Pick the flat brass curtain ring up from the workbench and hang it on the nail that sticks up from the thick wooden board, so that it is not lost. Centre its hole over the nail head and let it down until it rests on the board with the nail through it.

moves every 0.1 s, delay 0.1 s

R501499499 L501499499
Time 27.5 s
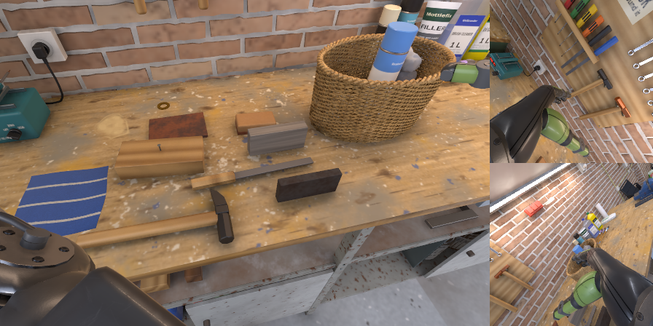C547 R556525310440514579579499561096t515488623i521606624m504606625r487607622l472604602e622564236 L438497375555519581582468452096t515512623i521394624m504394625r487393622l472396602e385530292

Lm500502500
Li498500500m500519499r500511501l500502501
Li496500500m500544485r500542494l502524507
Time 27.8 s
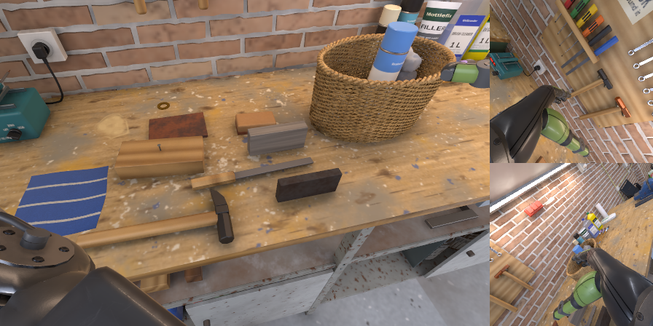C547 R556525310440514579579499561096t515488623i521606624m504606625r487607622l472604602e622564236 L438497375555519581582468452096t515512623i520394624m504407625r487401622l472398603e385530292

Li495500500m502554462r502563467l506554496
Lm502540457r503550448l507560468
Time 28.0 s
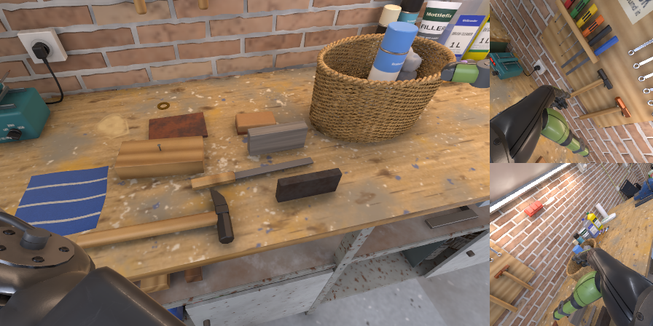C547 R556525310440514579579499561096t515488623i521606624m504606625r487607622l472604602e622564236 L438497375555519581582468452076t515512623i517395624m505448598r489451601l476439605e385530292

Li498500500m502517470l505537455
Ll501510465
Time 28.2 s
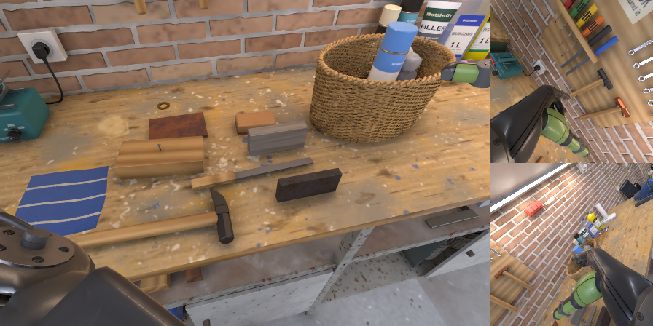C547 R556525310440514579579499561096t515488623i521606624m504606625r487607622l472604602e622564236 L438497375555519581582468452071t515512623i516395624m506456580r490461572l479462570e385530292

Lm500501494l500500486
Lt500499500i500501500m500500495r500499495l500499495
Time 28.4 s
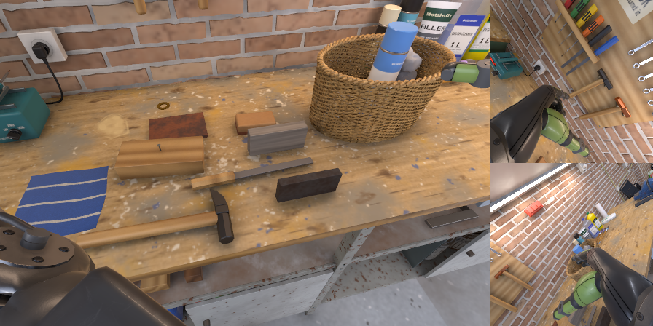C547 R556525310440514579579499561096t515488623i521606624m504606625r487607622l472604602e622564236 L438497375555519581582468452071t515512623i515395624m506457578r490461570l478462563e385530292

L499504501499500501500t500488501i500511501l500499497
L496513504498500502500t500485501i500513501
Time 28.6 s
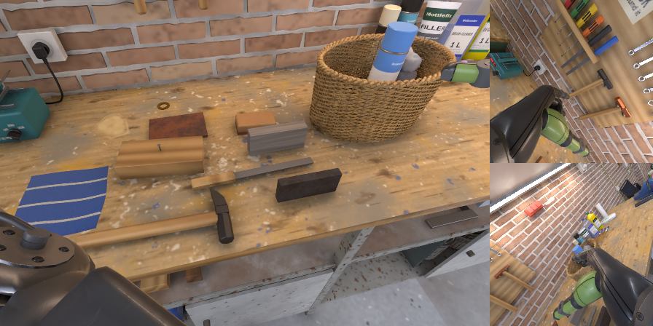C547 R556525310440514579579499561096t515488623i521606624m504606625r487607622l472604602e622564236 L437498375555519581582469452066t515508624i515399625m506457574r490460567l478461561e385531292

L494522509496501505500t500487499i500515495
L492530513494502508500t500489493i500514487e500523510
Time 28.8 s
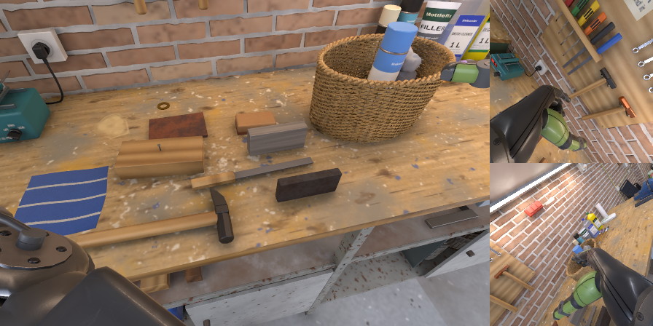C547 R556525311440514579579499561096t515488623i521606624m504606625r487607622l472604602e622564236 L436503377555524580583470452049t515498624i515410624m506457574r490460566l478461560e385536295

L492537516492502510500t500487484i500512483e497511498
L492542517491501510500t501487492i500504500e494500488
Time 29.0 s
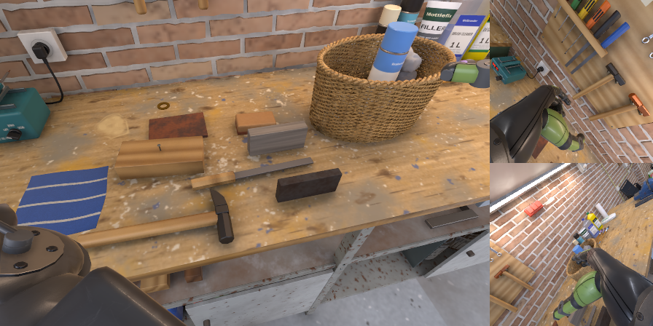C547 R556525311440514579579499561096t515488623i521606624m504606625r487607622l472604602e622564236 L434512381554532578584473453036t516489617i516420612m506457574r490460566l478461560e385539295

L491544517490501511500t500484495i501512498m500500498r500500497l501500498
L491545518490502511500t500499496i500501497m500500501r499500500l501500500
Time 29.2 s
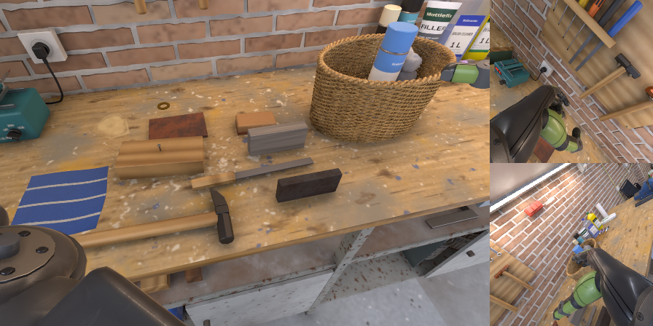C547 R556525310440514579579499561096t515488623i521606624m504606625r487607622l472604602e622564235 L432522384552542574585476454026t516481613i516423615m506457574r490460565l478461559e384539292

L493546520490502511500t500494496i501508494m500500499r500500499l500500499
L494546520490502511500t501486494i502513494m500500497r500499498l500500498
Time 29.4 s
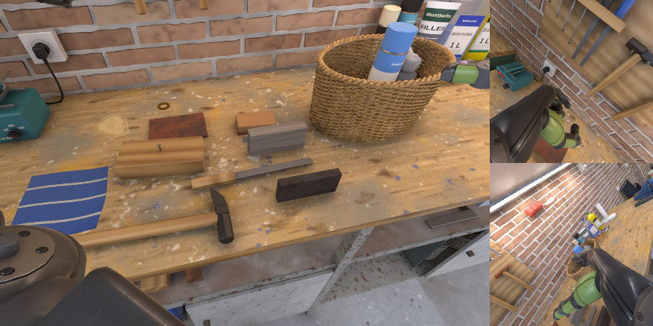C547 R556525310440514579579499561096t515488623i521606624m504606625r487607622l472604602e622564235 L429533389549552570586480454023t516479610i516426610m506457574r490460565l479461559e384538292

L495545520490502511500t500501497i500500497m501500500r500500501l500500501
L496545520491501510500t500510498i499490499m500500502l500500501
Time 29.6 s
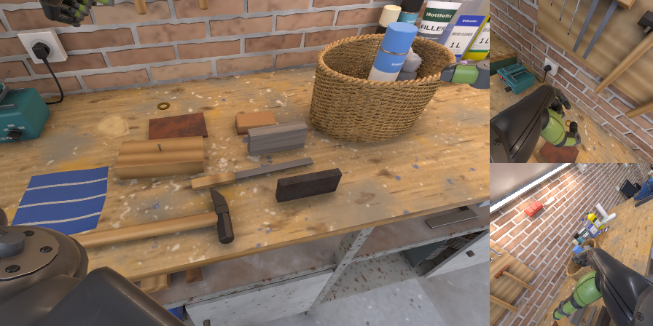C547 R556525310440514579579499561096t515488623i521606624m504606625r487607622l472604602e622564235 L428544393546561564587483454010t516471607i518435607m506457572r490459564l479461558e384539294

L498546520492501510500
L499546520492501510500t500507500
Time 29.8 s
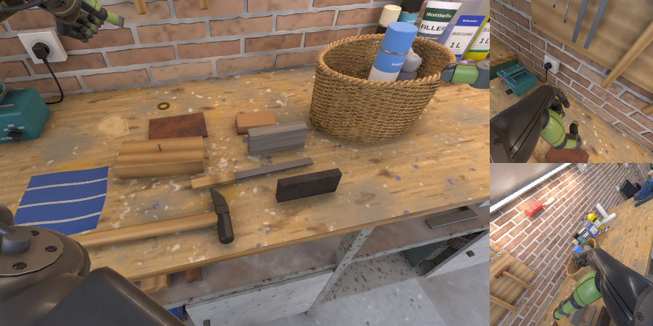C547 R556525310440514579579499561096t515488623i521606624m504606625r487607622l472604602e622564235 L427555397542569560588487454027t516482607i516423608m506457574r490460566l478461559e386541298

L500546521492501509500
L500546521492501508500
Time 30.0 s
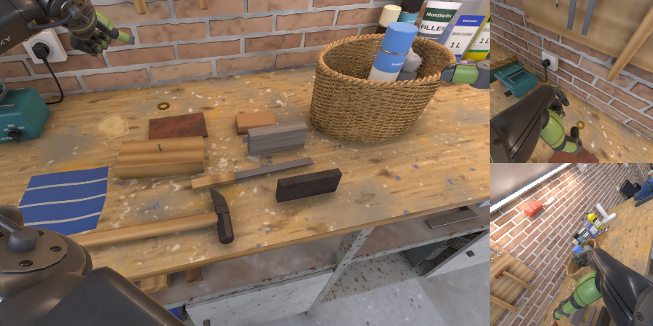C547 R556525310440514579579499561096t515488623i521606624m504606625r487607622l472604602e622564235 L426569403536577553588490454030t516484607i516422608m506457574r490460566l478461559e388546303

L501546520493501508500
L503546520493501508500
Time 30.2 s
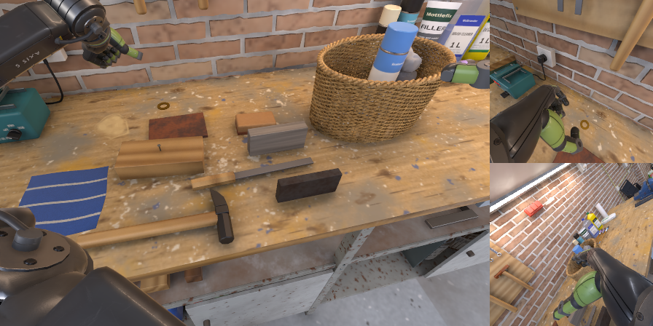C547 R556525310440514579579499561096t515488623i521606624m504606625r487607622l472604602e622564235 L426577406533580549588492453030t516484607i516422608m506457574r490460566l478461559e391553308

L504546520494501508500e520527522
L505546520494501508500e521525519
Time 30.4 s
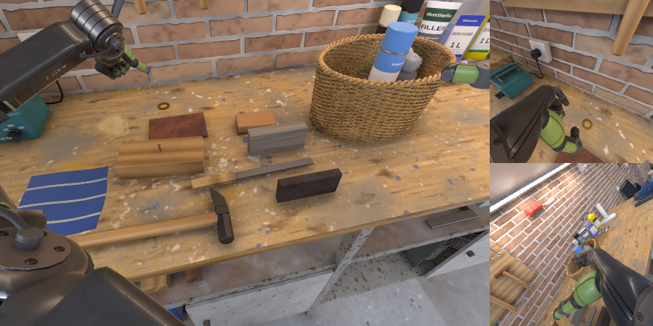C547 R556525310440514579579499561096t515488623i521606624m504606625r487607622l472604602e622564235 L427590412527586543588496453030t516484607i516422608m506457574r490460566l478461559e396559312

L505542519495501507500
L506539517496501505500
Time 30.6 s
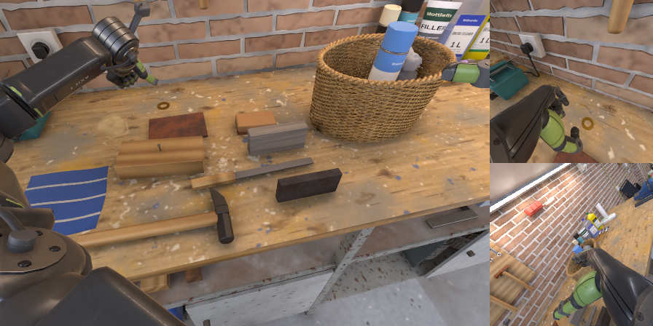C547 R556525310440514579579499561096t515488623i521606624m504606625r487607622l472604602e622564235 L427600416524589539587498452030t516484607i516422608m506457574r490460566l478461559e401564317

L506533514497500504500
L505526511
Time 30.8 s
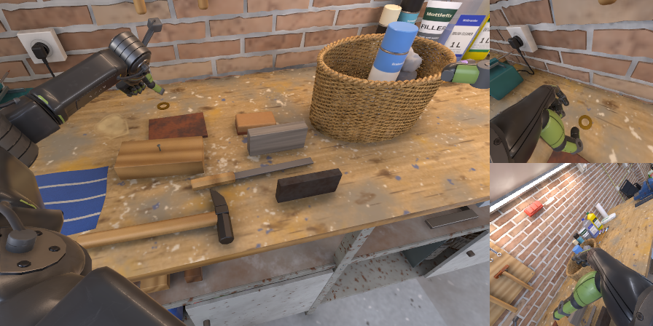C547 R556525310440514579579499561096t515488623i521606624m504606625r487607622l472604602e622564235 L428606418522590537587499452030t516484607i516422608m506457574r490460566l478461559e405569319

R500499498 L503519508500500501500
L502514504
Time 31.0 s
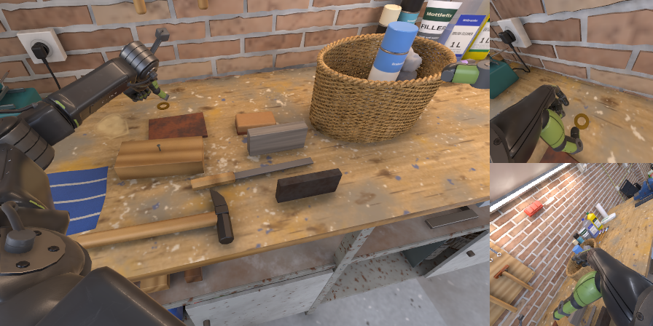C547 R556525310440514579579499561096t515488623i521606624m504606625r487607622l472604602e622564235 L429611420521591536587499451030t516484607i516422608m506457574r490460566l478461559e408571321

L502508502
hold
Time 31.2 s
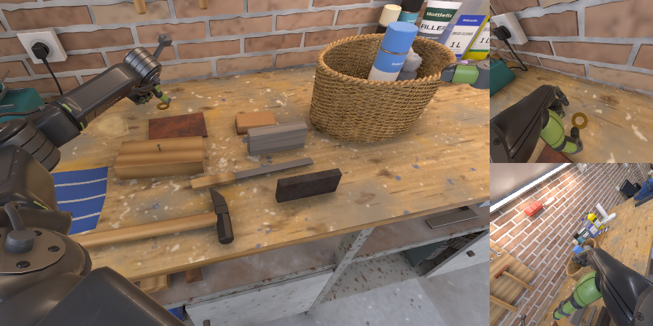C547 R556525310440514579579499561096t515488623i521606624m504606625r487607622l472604602e622564235 L429614421521591536587499451030t516484607i516422608m506457574r490460566l478461559e409572321

hold
hold
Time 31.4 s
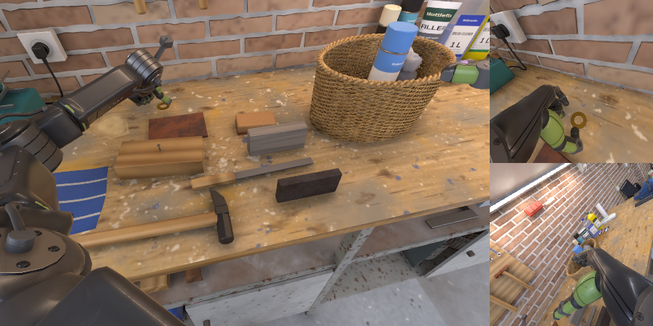C547 R556525310440514579579499561096t515488623i521606624m504606625r487607622l472604602e622564235 L429614421521591537587499451030t516484607i516422608m506457574r490460566l478461559e409572321

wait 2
L500496498
hold
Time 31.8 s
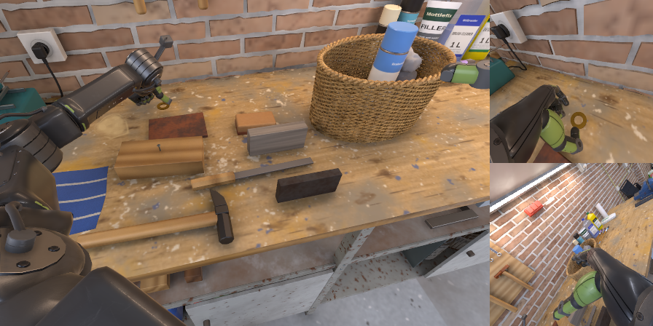C547 R556525310440514579579499561096t515488623i521606624m504606625r487607622l472604602e622564235 L429613421521591537587499451030t516484607i516422608m506457574r490460566l478461559e409572321

hold
hold
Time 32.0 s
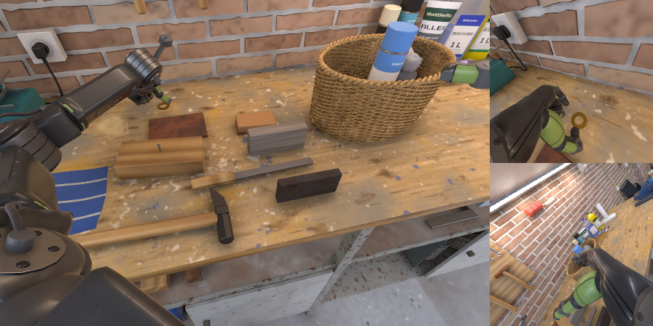C547 R556525310440514579579499561096t515488623i521606624m504606625r487607622l472604602e622564235 L429613421521591537587499451030t516484607i516422608m506457574r490460566l478461559e408572321

hold
L501500500
L502502502
L502503502
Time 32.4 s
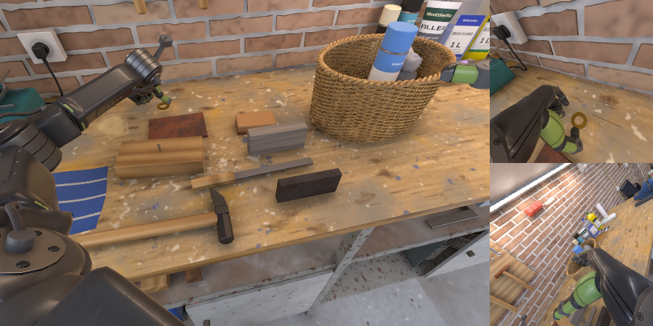C547 R556525310440514579579499561096t515488623i521606624m504606625r487607622l472604602e622564235 L430614422521591537587499451030t516484607i516422608m506457574r490460566l478461559e409572322

L502502502
L502502501
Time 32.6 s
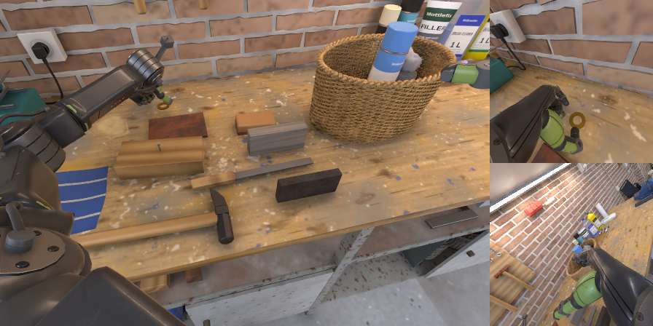C547 R556525310440514579579499561096t515488623i521606624m504606625r487607622l472604602e622564235 L430614422521591537587499451030t516484607i516422608m506457574r490460566l478461559e410573322

L502502501
L502502501
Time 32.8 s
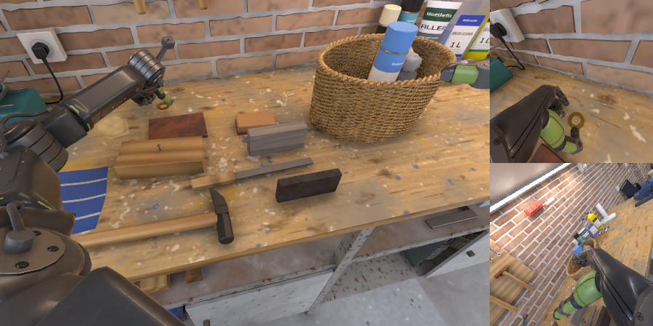C547 R556525310440514579579499561096t515488623i521606624m504606625r487607622l472604602e622564235 L430615423521591537587499451030t516484607i516422608m506457574r490460566l478461559e411573322

L502502501
L502503501
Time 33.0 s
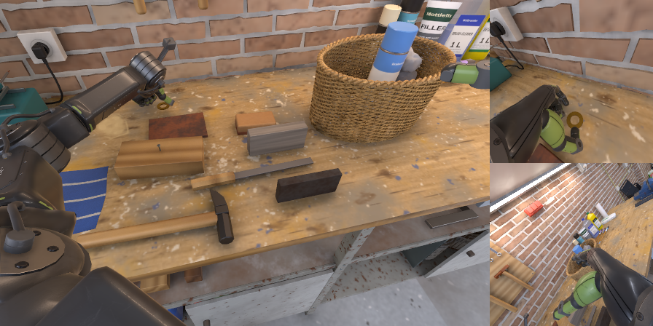C547 R556525310440514579579499561096t515488623i521606624m504606625r487607622l472604602e622564235 L431616423521591537587499451030t516484607i516422608m506457574r490460566l478461559e411574323

L502503501
L501502501
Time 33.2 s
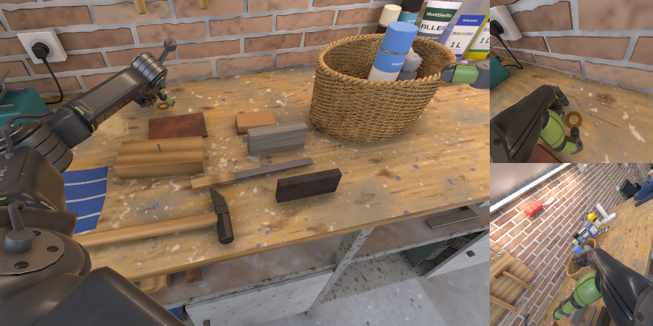C547 R556525310440514579579499561096t515488623i521606624m504606625r487607622l472604602e622564235 L431617424521591537587499451030t516484607i516422608m506457574r490460566l478461559e412574323

L501503500
L501504499
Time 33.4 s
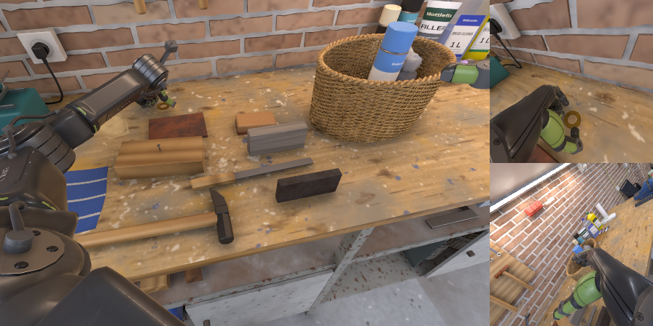C547 R556525310440514579579499561096t515488623i521606624m504606625r487607622l472604602e622564235 L431618424521591537587499451030t516484607i516422608m506457574r490460566l478461559e413574323

L500504499
L500503499
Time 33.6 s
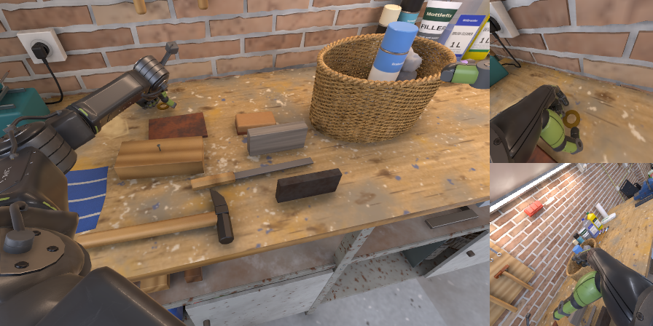C547 R556525310440514579579499561096t515488623i521606624m504606625r487607622l472604602e622564235 L431619424521591537587499451030t516484607i516422608m506457574r490460566l478461559e413575323

L500504499
L500504499
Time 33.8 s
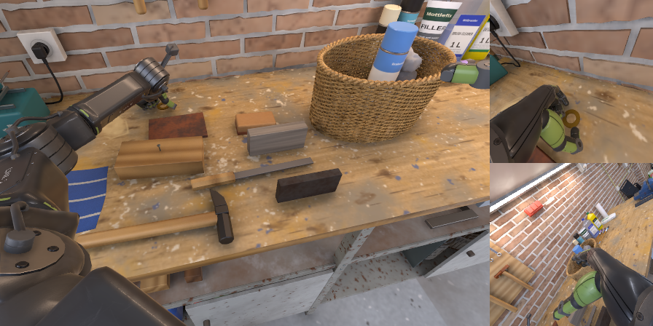C547 R556525310440514579579499561096t515488623i521606624m504606625r487607622l472604602e622564235 L431620424521591537587499451030t516484607i516422608m506457574r490460566l478461559e413575323

L500503499
L500502498
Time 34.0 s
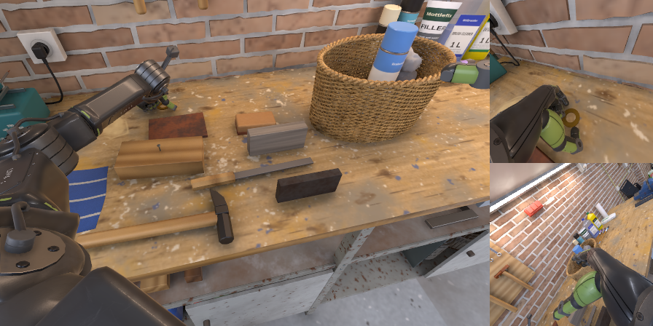C547 R556525310440514579579499561096t515488623i521606624m504606625r487607622l472604602e622564235 L431622424521591537587500451030t516484607i516422607m506457574r490460566l478461559e413576323

L500498499
L500498499
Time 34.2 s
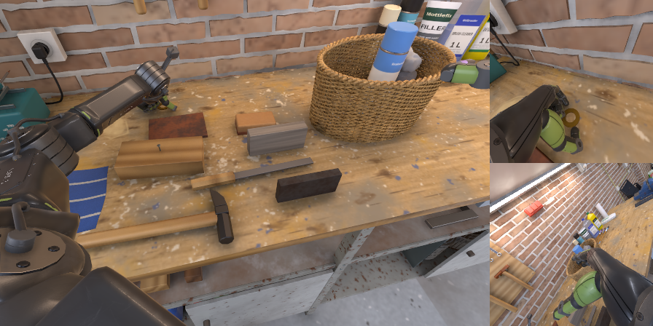C547 R556525310440514579579499561096t515488623i521606624m504606625r487607622l472604602e622564235 L431622424521591537587500451030t516484607i516422607m506457574r490460566l478461559e413576323

hold
hold
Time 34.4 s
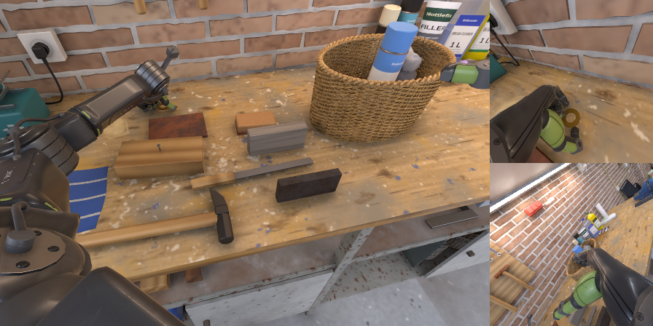C547 R556525310440514579579499561096t515488623i521606624m504606625r487607622l472604602e622564235 L431622425521591537587500451030t516484607i516422607m506457574r490460566l478461559e413576323

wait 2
Lt500498499i500502500
L501499498t500495499i500505500
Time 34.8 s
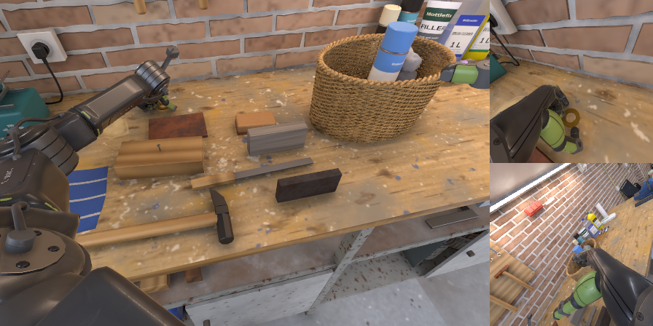C547 R556525310440514579579499561096t515488623i521606624m504606625r487607622l472604602e622564235 L431622424521591537587500451029t516484607i516422607m506457574r490460566l478461559e413575323

hold
Lt501495500i501505500
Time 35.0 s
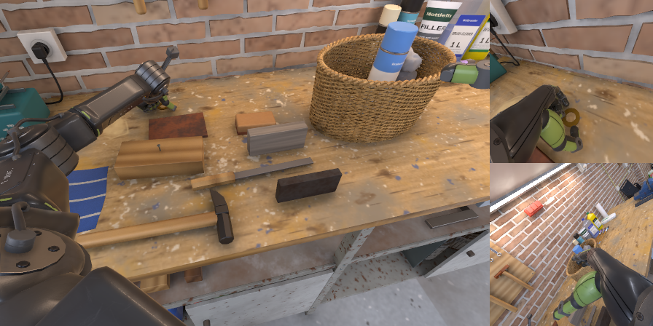C547 R556525310440514579579499561096t515488623i521606624m504606625r487607622l472604602e622564235 L431622424521591537587500451024t516480606i516426607m506457574r490460566l478461559e413576323

Li501505500
Li501505500
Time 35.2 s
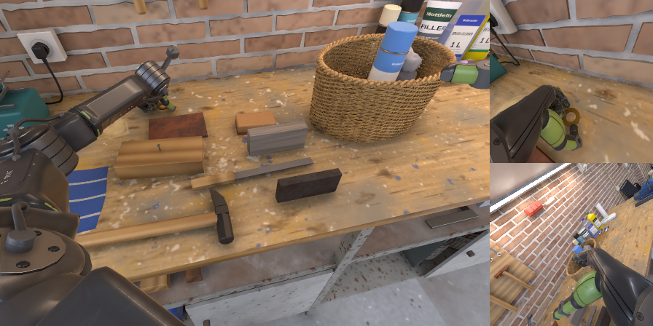C547 R556525310440514579579499561096t515488623i521606624m504606625r487607622l472604602e622564235 L431622424521591537587499451020t517478606i517429607m506457574r490460566l478461559e413576323

Lt500501500i499500500
Li500502499m500500499r500500499
L500499499t500497499i501504499m500500497r500500497l501500498
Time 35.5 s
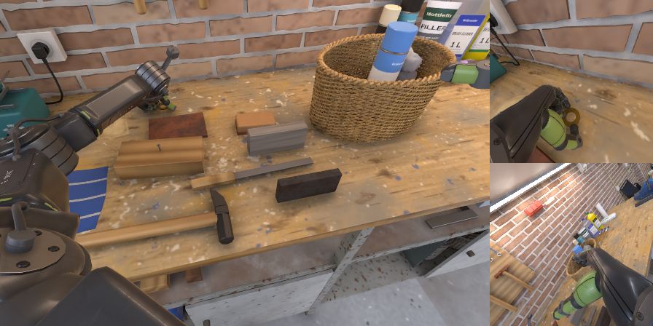C547 R556525310440514579579499561096t515488623i521606624m504606625r487607622l472604602e622564235 L431622424521591537587499451021t517479607i517430607m506456573r490460565l478460559e413576323

L500500499t500495499i501506499
L500501499m500500497r500500497l501499497
Lm500500497r500500497
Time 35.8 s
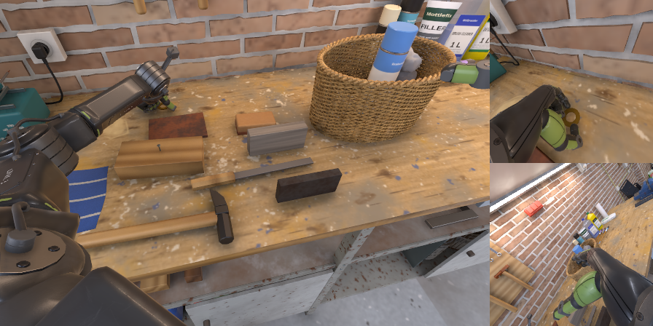C547 R556525310440514579579499561096t515488623i521606624m504606625r487607622l472604602e622564235 L431622424521591537587500451021t517479607i517430608m506456571r490460563l479460557e413576323

L500502499m500500497l501500498
Lt500495498m500500497r500500497l500500498
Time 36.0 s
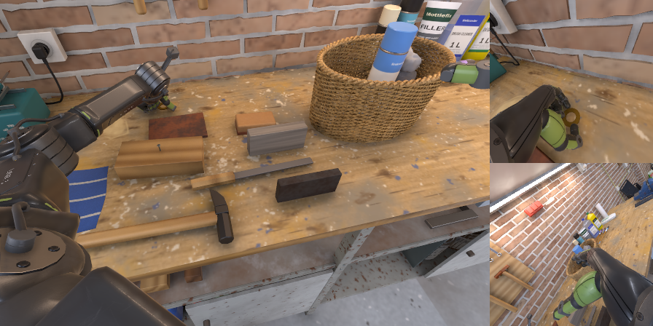C547 R556525310440514579579499561096t515488623i521606624m504606625r487607622l472604602e622564235 L431622425521590537587500451021t517479607i517430608m506456568r490460560l479460554e413576323

hold
Lm500500497r500499497l500500498
hold
Lm500500497r500499498l500499498
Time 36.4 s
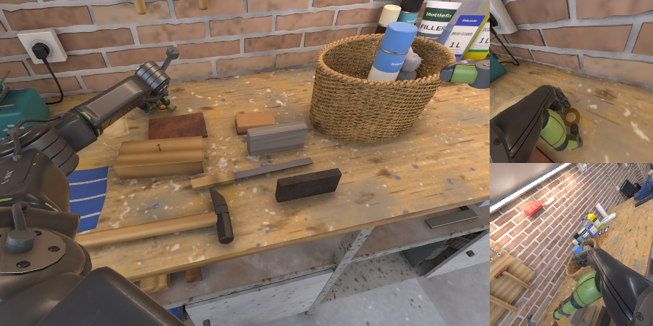C547 R556525310440514579579499561096t515488623i521606624m504606625r487607622l472604602e622564236 L431622425521590537587500451021t517479607i517430608m506456564r490459558l478459552e413576324

hold
L500499499500500500500
L500497499m500499499r500499499l500499499
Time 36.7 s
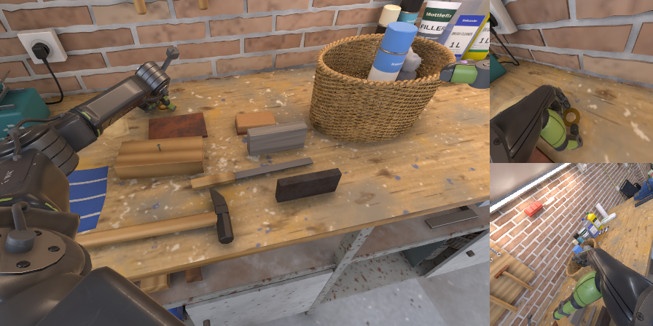C547 R556525311440514579579499561096t515488623i521606624m504606625r487607622l472604602e622564236 L431622425521591537587500451020t517479607i517430608m506456564r490459557l478459552e413576323

L500494499
L501488497
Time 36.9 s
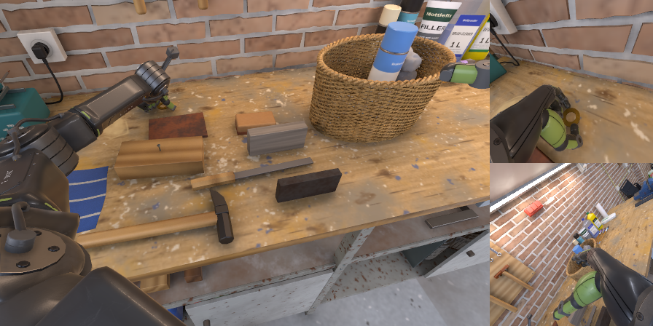C547 R556525311440514579579499561096t515488623i521606624m504606625r487607622l472604602e622564235 L431621425521591537587500451021t517478607i517430608m506456563r490458557l478458551e413575323

L502480495i501507497r499499499
L502473489
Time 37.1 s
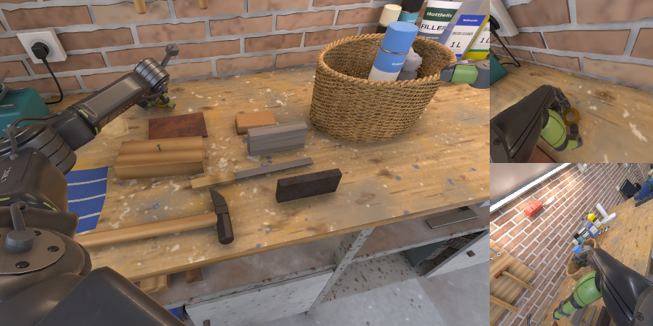C548 R557527310442514580581499559096t515488623i521606624m504606625r487607622l472604602e621566233 L435619426522591536586500449021t517478607i517430608m506455563r490458556l478458551e413576326

L504469481
L506468471499499500500
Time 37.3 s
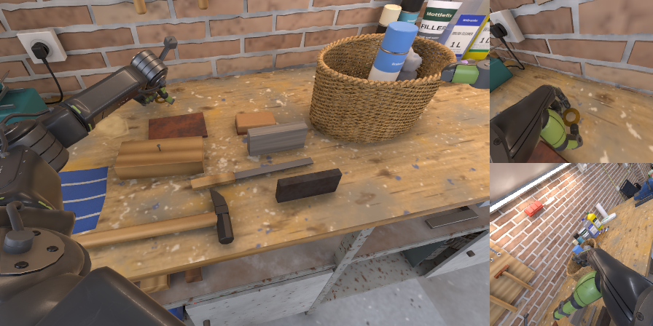C547 R556525310440514579579499561096t515488623i521606624m504606625r487607622l472604602e622564235 L432611420521590537587500451021t517478607i517430608m506455563r489458556l478458551e408571321

L509470462
L511475455
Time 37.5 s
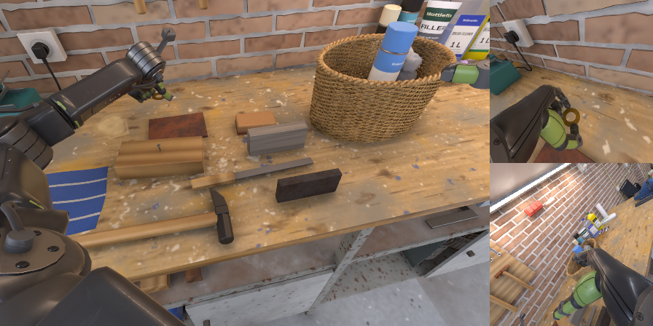C547 R556525310440514579579499561096t515488623i521606624m504606625r487607622l472604602e622564235 L435603410521591537588499452021t517478607i517430608m506455563r489458556l478458551e404568319

L512481451499500500500
L512487449498500501500
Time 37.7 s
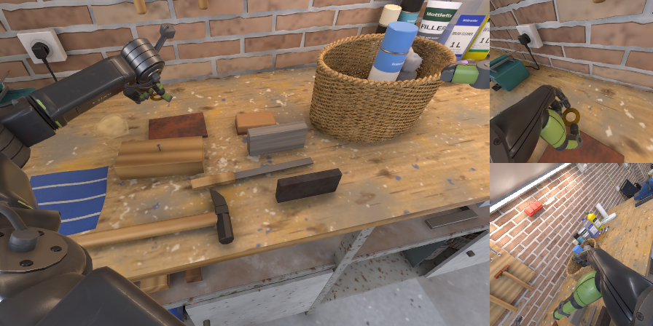C547 R556525310440514579579499561096t515488623i521606624m504606625r487607622l472604602e622564235 L438600399520591537588500453021t517478607i517430608m506455563r489458556l478458551e399563315

L512492449
L512496449498499500500
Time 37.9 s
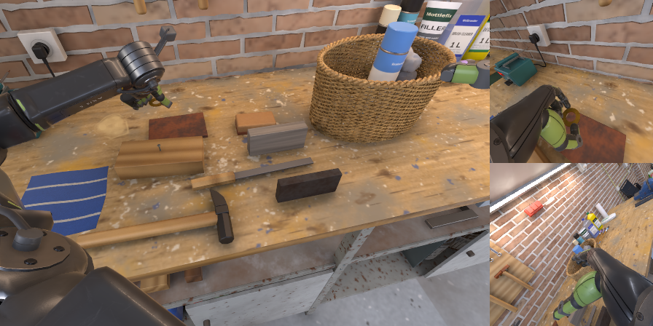C547 R556525310440514579579499561096t515488623i521606624m504606625r487607622l472604602e622564235 L440599391520591536588500453021t517478607i517430608m506455563r489458556l478458551e395559312

L512500448
L512503452
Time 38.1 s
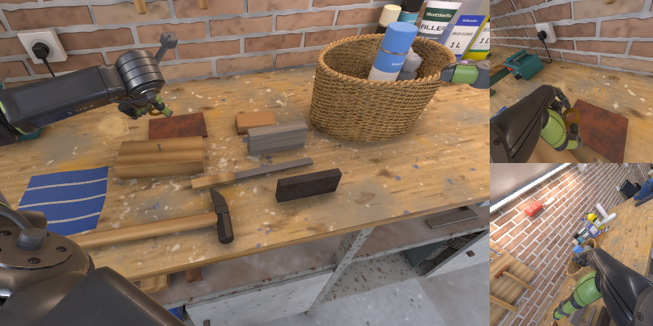C547 R556525310440514579579499561096t515488623i521606624m504606625r487607622l472604602e622564235 L443599380520591536589499453021t517478607i517430608m506455563r489458556l478458551e392556309

L510505457499500500500
L508508465
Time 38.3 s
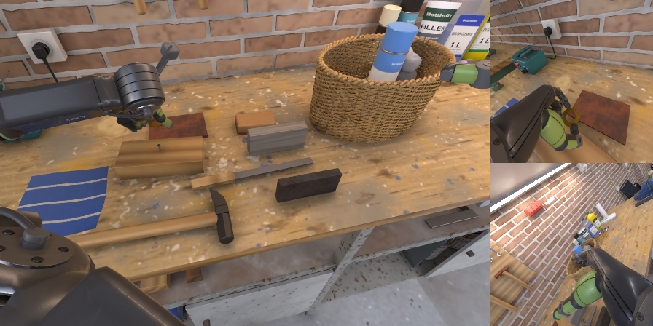C547 R556525310440514579579499561096t515488623i521606624m504606625r487607622l472604602e622564235 L445600371520591536589499453021t517478607i517430608m506455563r489458556l478458551e391553307

L506508474
L505507482
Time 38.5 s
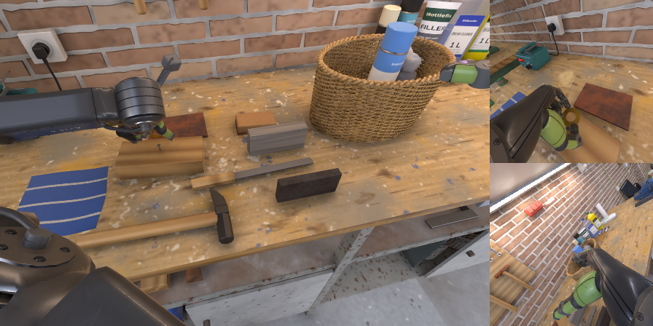C547 R556525311440514579579499561096t515488623i521606624m504606625r487607622l472604602e622564236 L446602365520591536589499454021t517478607i517430608m506455563r489458556l478458551e390552306

L504506487
L502504492
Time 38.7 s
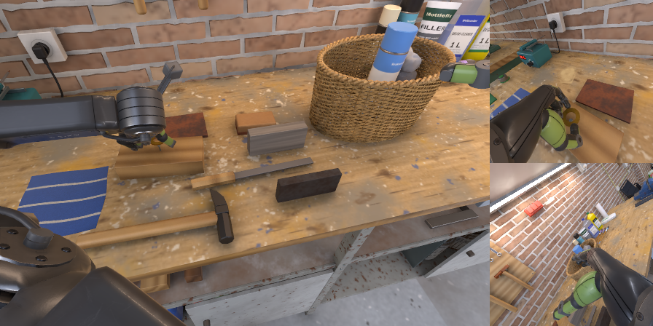C547 R556525311440514579579499561096t515488623i521606624m504606625r487607622l472604602e622564236 L447603363520591535589498454021t517478607i517430608m506455563r489458556l478458551e390552306

hold
hold
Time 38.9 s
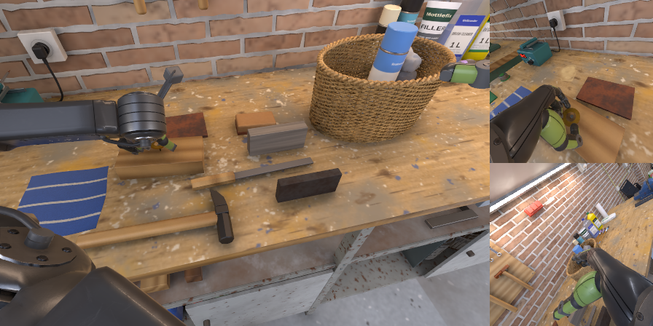C547 R556525310440514579579499561096t515488623i521606624m504606625r487607622l472604602e622564236 L447604362520591535588498453021t517478607i517430608m506455563r489458556l478458551e390552306

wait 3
L501499500
hold
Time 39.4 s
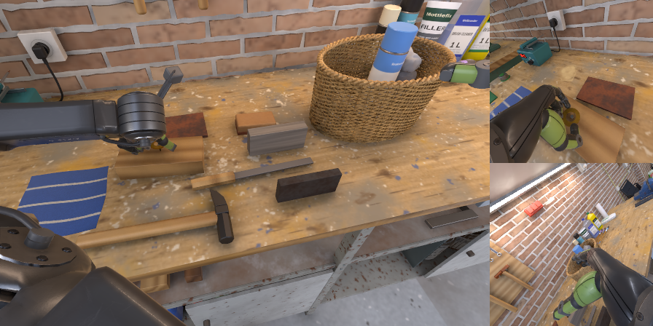C547 R556525310440514579579499561096t515488623i521606624m504606625r487607622l472604602e622564236 L447604362520591535589498453021t517478607i517430608m506455563r489458556l478458551e390552306

L501499499
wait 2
L500499499
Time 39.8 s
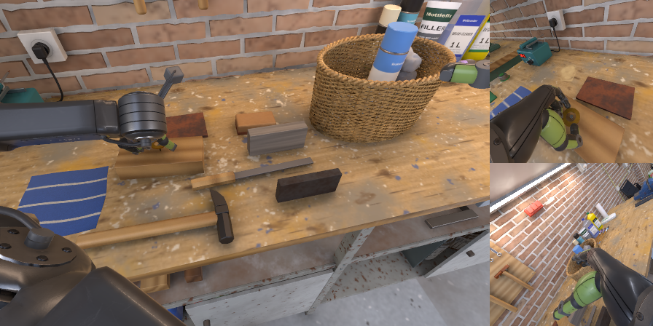C547 R556525310440514579579499561096t515488623i521606624m504606625r487607622l472604602e622564235 L448604362520591535589498453021t517478607i517430608m506455563r489458556l478458551e390552306

L499501500
L498502501
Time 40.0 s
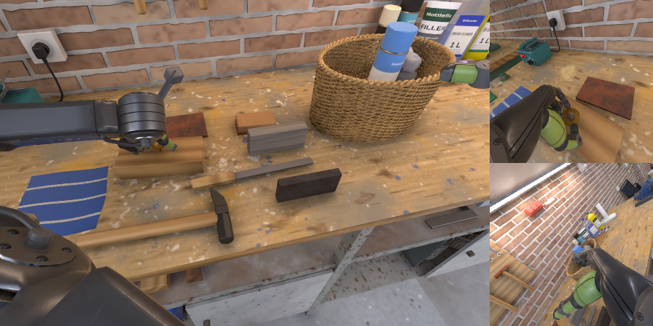C547 R556525310440514579579499561096t515488623i521606624m504606625r487607622l472604602e622564236 L447604362520591535588498453021t517478607i517430608m506455563r489458556l478458551e390552306

L499503501
L500503499
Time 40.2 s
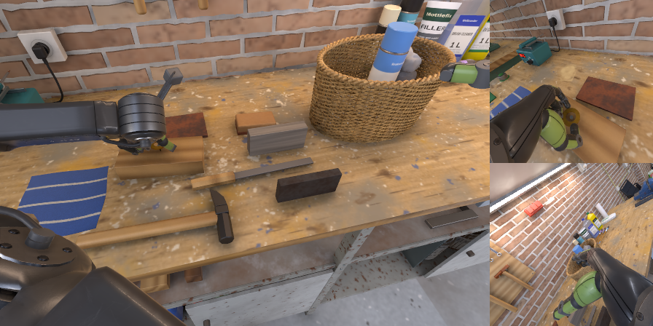C547 R556525310440514579579499561096t515488623i521606624m504606625r487607622l472604602e622564236 L447605363520591535588498453021t517478607i517430608m506455563r489458556l478458551e390552306

L501504499
L501504499
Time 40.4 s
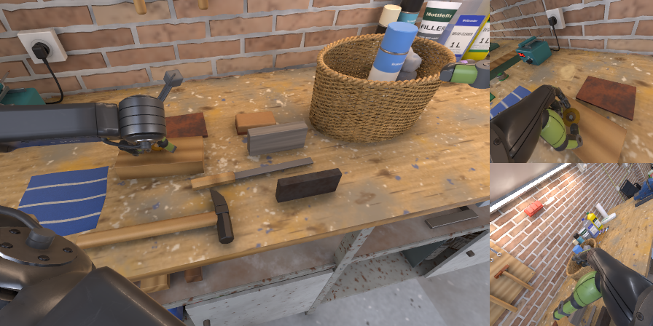C547 R556525310440514579579499561096t515488623i521606624m504606625r487607622l472604602e622564236 L447607363520591535588498453021t517478607i517430608m506455563r489458556l478458551e390552306

L501504499
L500504499
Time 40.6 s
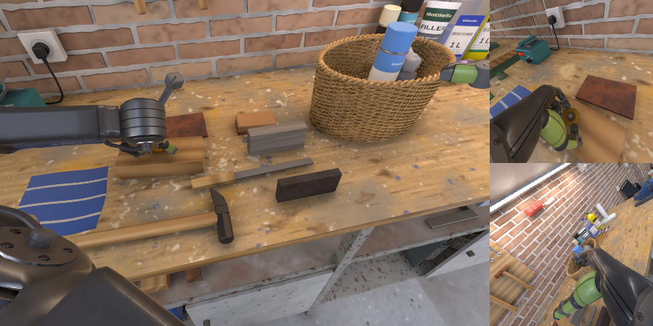C547 R556525310440514579579499561096t515488623i521606624m504606625r487607622l472604602e622564236 L447608363520591535588498453021t517478607i517430608m506455563r489458556l478458551e390553306

L500504499
L501503499t499496499r500499500
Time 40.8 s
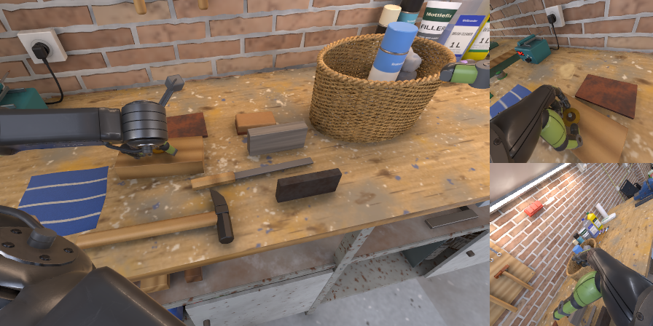C547 R556525310440514579579499561096t515488623i521606624m504606625r487607622l472604602e622564236 L447609363520591535588498453021t517478607i517430608m506455563r489458556l478458551e390553306

L501503499
L500504499
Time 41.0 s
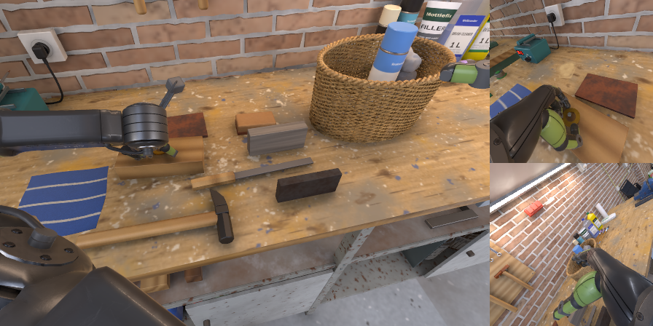C547 R556525310440514579579499561096t515488623i521606624m504606625r487607622l472604602e622564236 L447610363520592535588498453021t517479607i517430608m506455563r490457556l478458551e390554306

L500503499
L500499499
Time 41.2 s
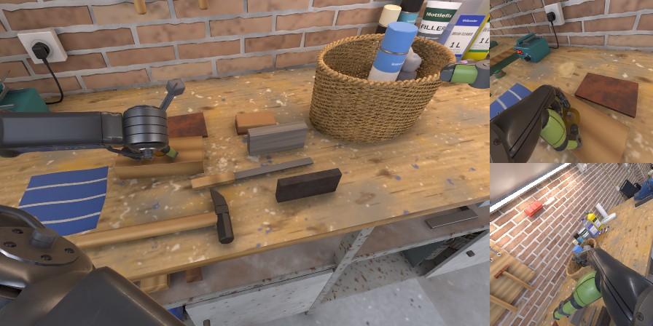C547 R556525310440514579579499561096t515488623i521606624m504606625r487607622l472604602e622564236 L447610363520591535588498453021t517479607i517430608m506455563r490457556l478458551e390554306

hold
L501499499
hold
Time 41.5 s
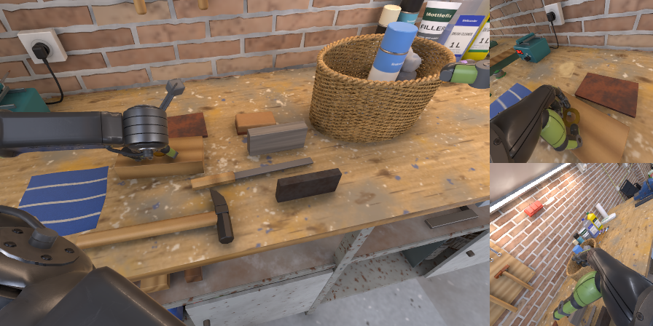C547 R556525311440514579579499561096t515488623i521606624m504606625r487607622l472604602e622564236 L447610363520592535588498453021t517479607i517430608m506455563r490457556l478458551e390554307

hold
hold
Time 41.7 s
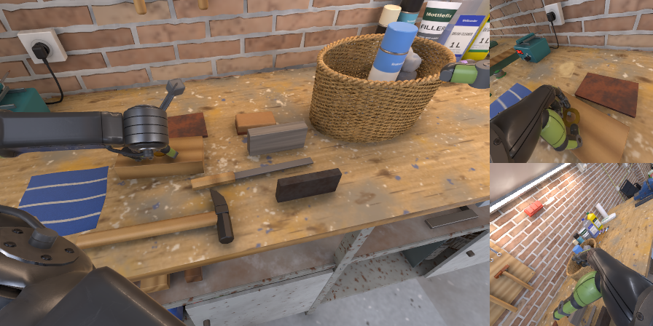C547 R556525310440514579579499561096t515488623i521606624m504606625r487607622l472604602e622564236 L447610363520591535588498453021t517479607i517430608m506455563r490457556l478458551e390554306

hold
Lt500498499i501503499
Lt500501500i500499500
Lt500503500i500498500
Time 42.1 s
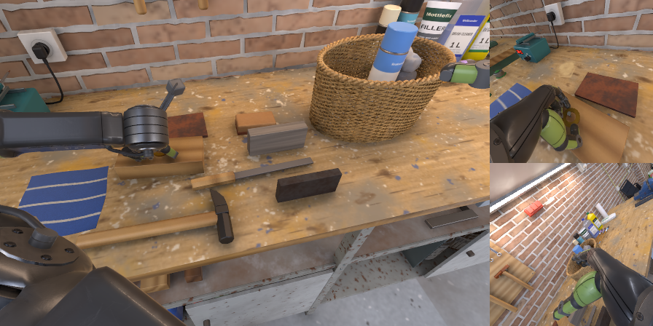C547 R556525310440514579579499561096t515488623i521606624m504606625r487607622l472604602e622564236 L447610363520591535588498453021t517479607i517430608m506455563r490457556l478458551e391554307

Lt498505500i499495500
Lt498506501i499493500m500501503r500502502l500501502
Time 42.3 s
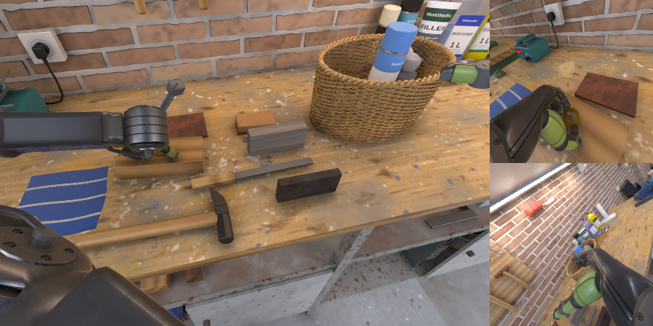C547 R556525310440514579579499561096t515488623i521606624m504606625r487607622l472604602e622564236 L447610363520591535588498453025t517481607i517428608m506455563r490457556l478458551e391554307

Lt498504500i499494500m500500506r500503504l500501503
Lt498503500i499496500m500500506r500502507l501502505
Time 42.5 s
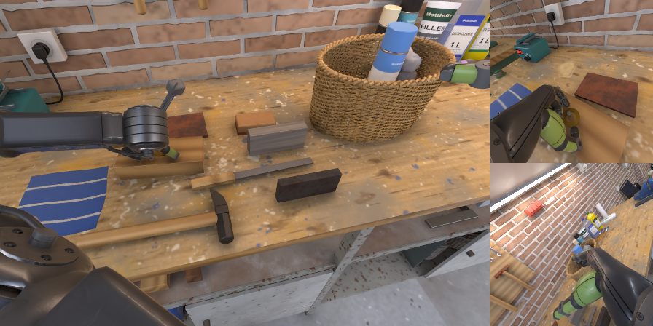C547 R556525310440514579579499561096t515488623i521606624m504606625r487607622l472604602e622564236 L447610363520591535588498453029t516484607i516423608m506456566r490459558l478459553e391554307

Lt499502500m500500506l501501503
L500498499t500502500m500501505r500500504
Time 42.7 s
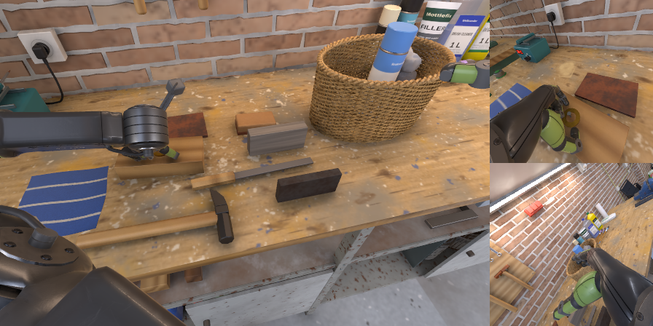C547 R556525310440514579579499561096t515488623i521606624m504606625r487607622l472604602e622564236 L447610363520591535588498453030t515485607i516422607m506456570r490460562l478460556e391554307

L500496499i500501500l500500502
L500490498i500501500m500500502r500500502
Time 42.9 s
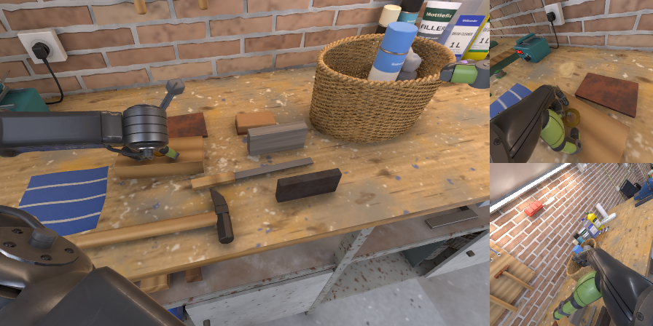C547 R556525311440514579579499561096t515488623i521606624m504606625r487607622l472604602e622564236 L447609363520592535588498453031t515486607i516422607m506457573r490460564l478460557e390553306

L500483497t501498499r500500502
L499475495500500501500l500500501
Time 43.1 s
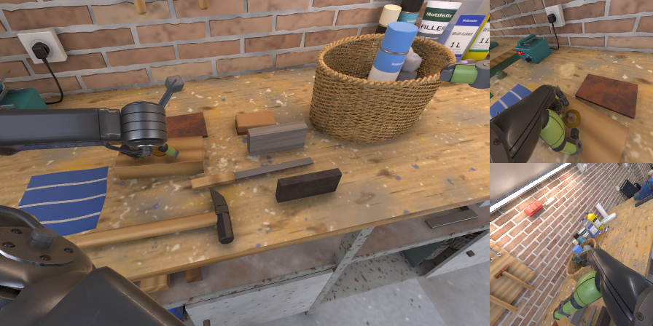C547 R556525310440514579579499561096t515488623i521606624m504606625r487607622l472604602e622564235 L447606362520591535589498454031t515485607i516423607m506457574r490460565l478460558e390552306

L496468492
L495465490l501500501
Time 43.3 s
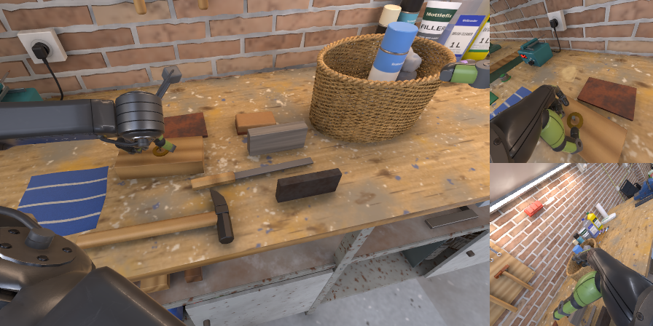C547 R556525311440514579579499561096t515488623i521606624m504606625r487607622l472604602e622564235 L445598361520592535589499454029t516484607i516423608m506456574r490460566l478460558e389549304

L494468488
L495475489l501501501
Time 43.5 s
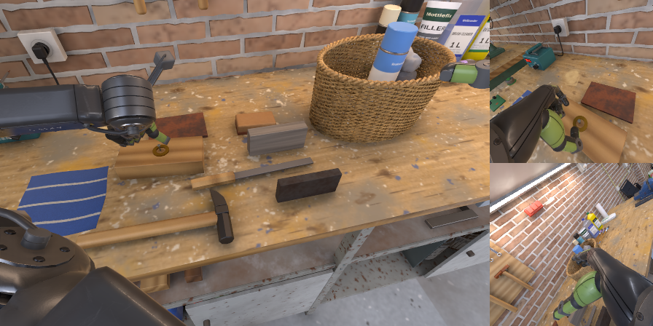C547 R556525310440514579579499561096t515488623i521606624m504606625r487607622l472604602e622564235 L445593359520592535589499454029t516484607i516423608m506456574r490460566l479460559e388545302

L496483491
L498490495
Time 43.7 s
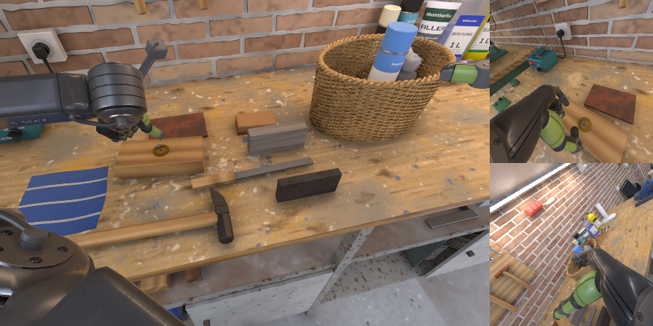C547 R556525310440514579579499561096t515488623i521606624m504606625r487607622l472604602e622564236 L444589357520592535589499454029t516484607i516423608m506456574r490460566l479461559e387542300

hold
hold
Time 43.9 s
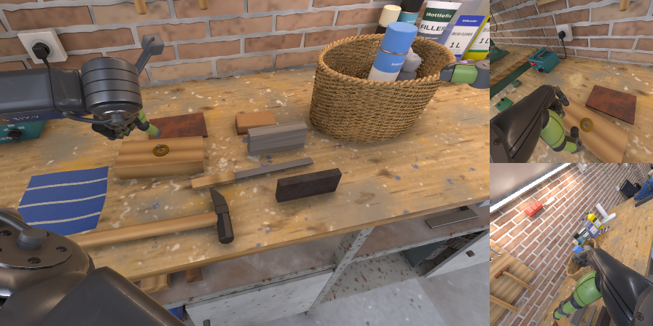C547 R556525311440514579579499561096t515488623i521606624m504606625r487607622l472604602e622564236 L443588357520592535589499454029t516484607i516423608m506456574r490460566l479461559e387542299

hold
L500499499
hold
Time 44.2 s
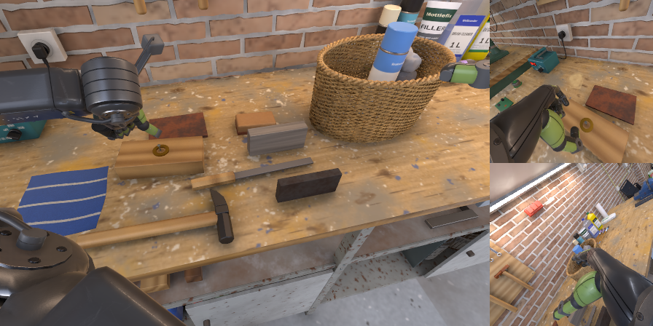C547 R556525310440514579579499561096t515488623i521606624m504606625r487607622l472604602e622564236 L443588357520592535589499454029t516484607i516423608m506456574r490460566l479461559e387542299

hold
hold
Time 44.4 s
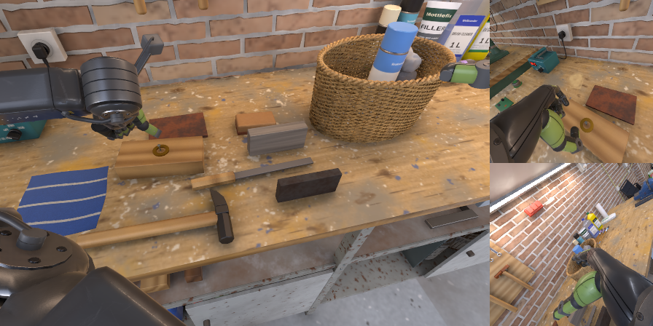C547 R556525310440514579579499561096t515488623i521606624m504606625r487607622l472604602e622564236 L443588357520592535589499454029t516484607i516423607m506456574r490460566l479461559e387542299

hold
hold
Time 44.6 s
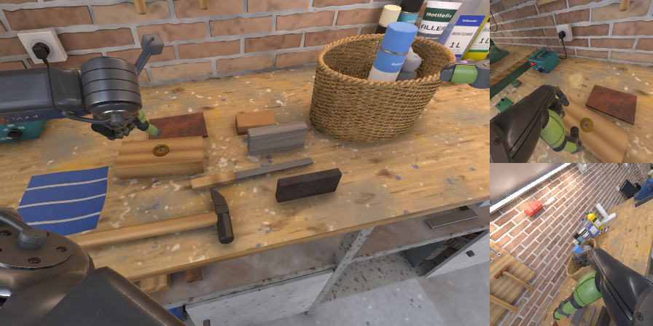C547 R556525310440514579579499561096t515488623i521606624m504606625r487607622l472604602e622564236 L443588357520592535589499454029t516484607i516423608m506456574r490460566l479461559e387542299

hold
hold
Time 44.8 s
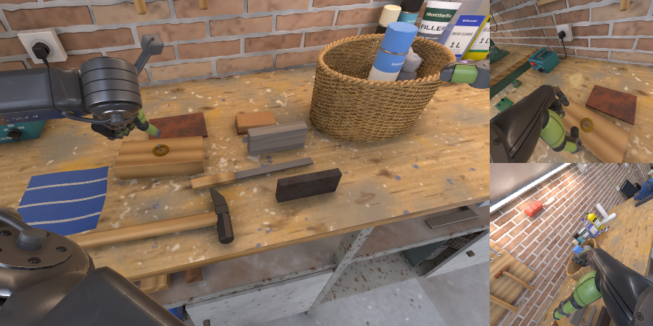C547 R556525310440514579579499561096t515488623i521606624m504606625r487607622l472604602e622564236 L443588357520592535589499454029t516484607i516423608m506456574r490460566l479461559e387542299

hold
hold
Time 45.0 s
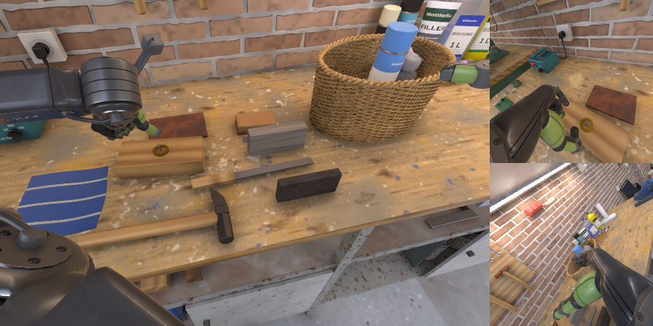C547 R556525310440514579579499561096t515488623i521606624m504606625r487607622l472604602e622564236 L443588357520592535589499454029t516484607i516423608m506456574r490460566l479461559e387542299

done
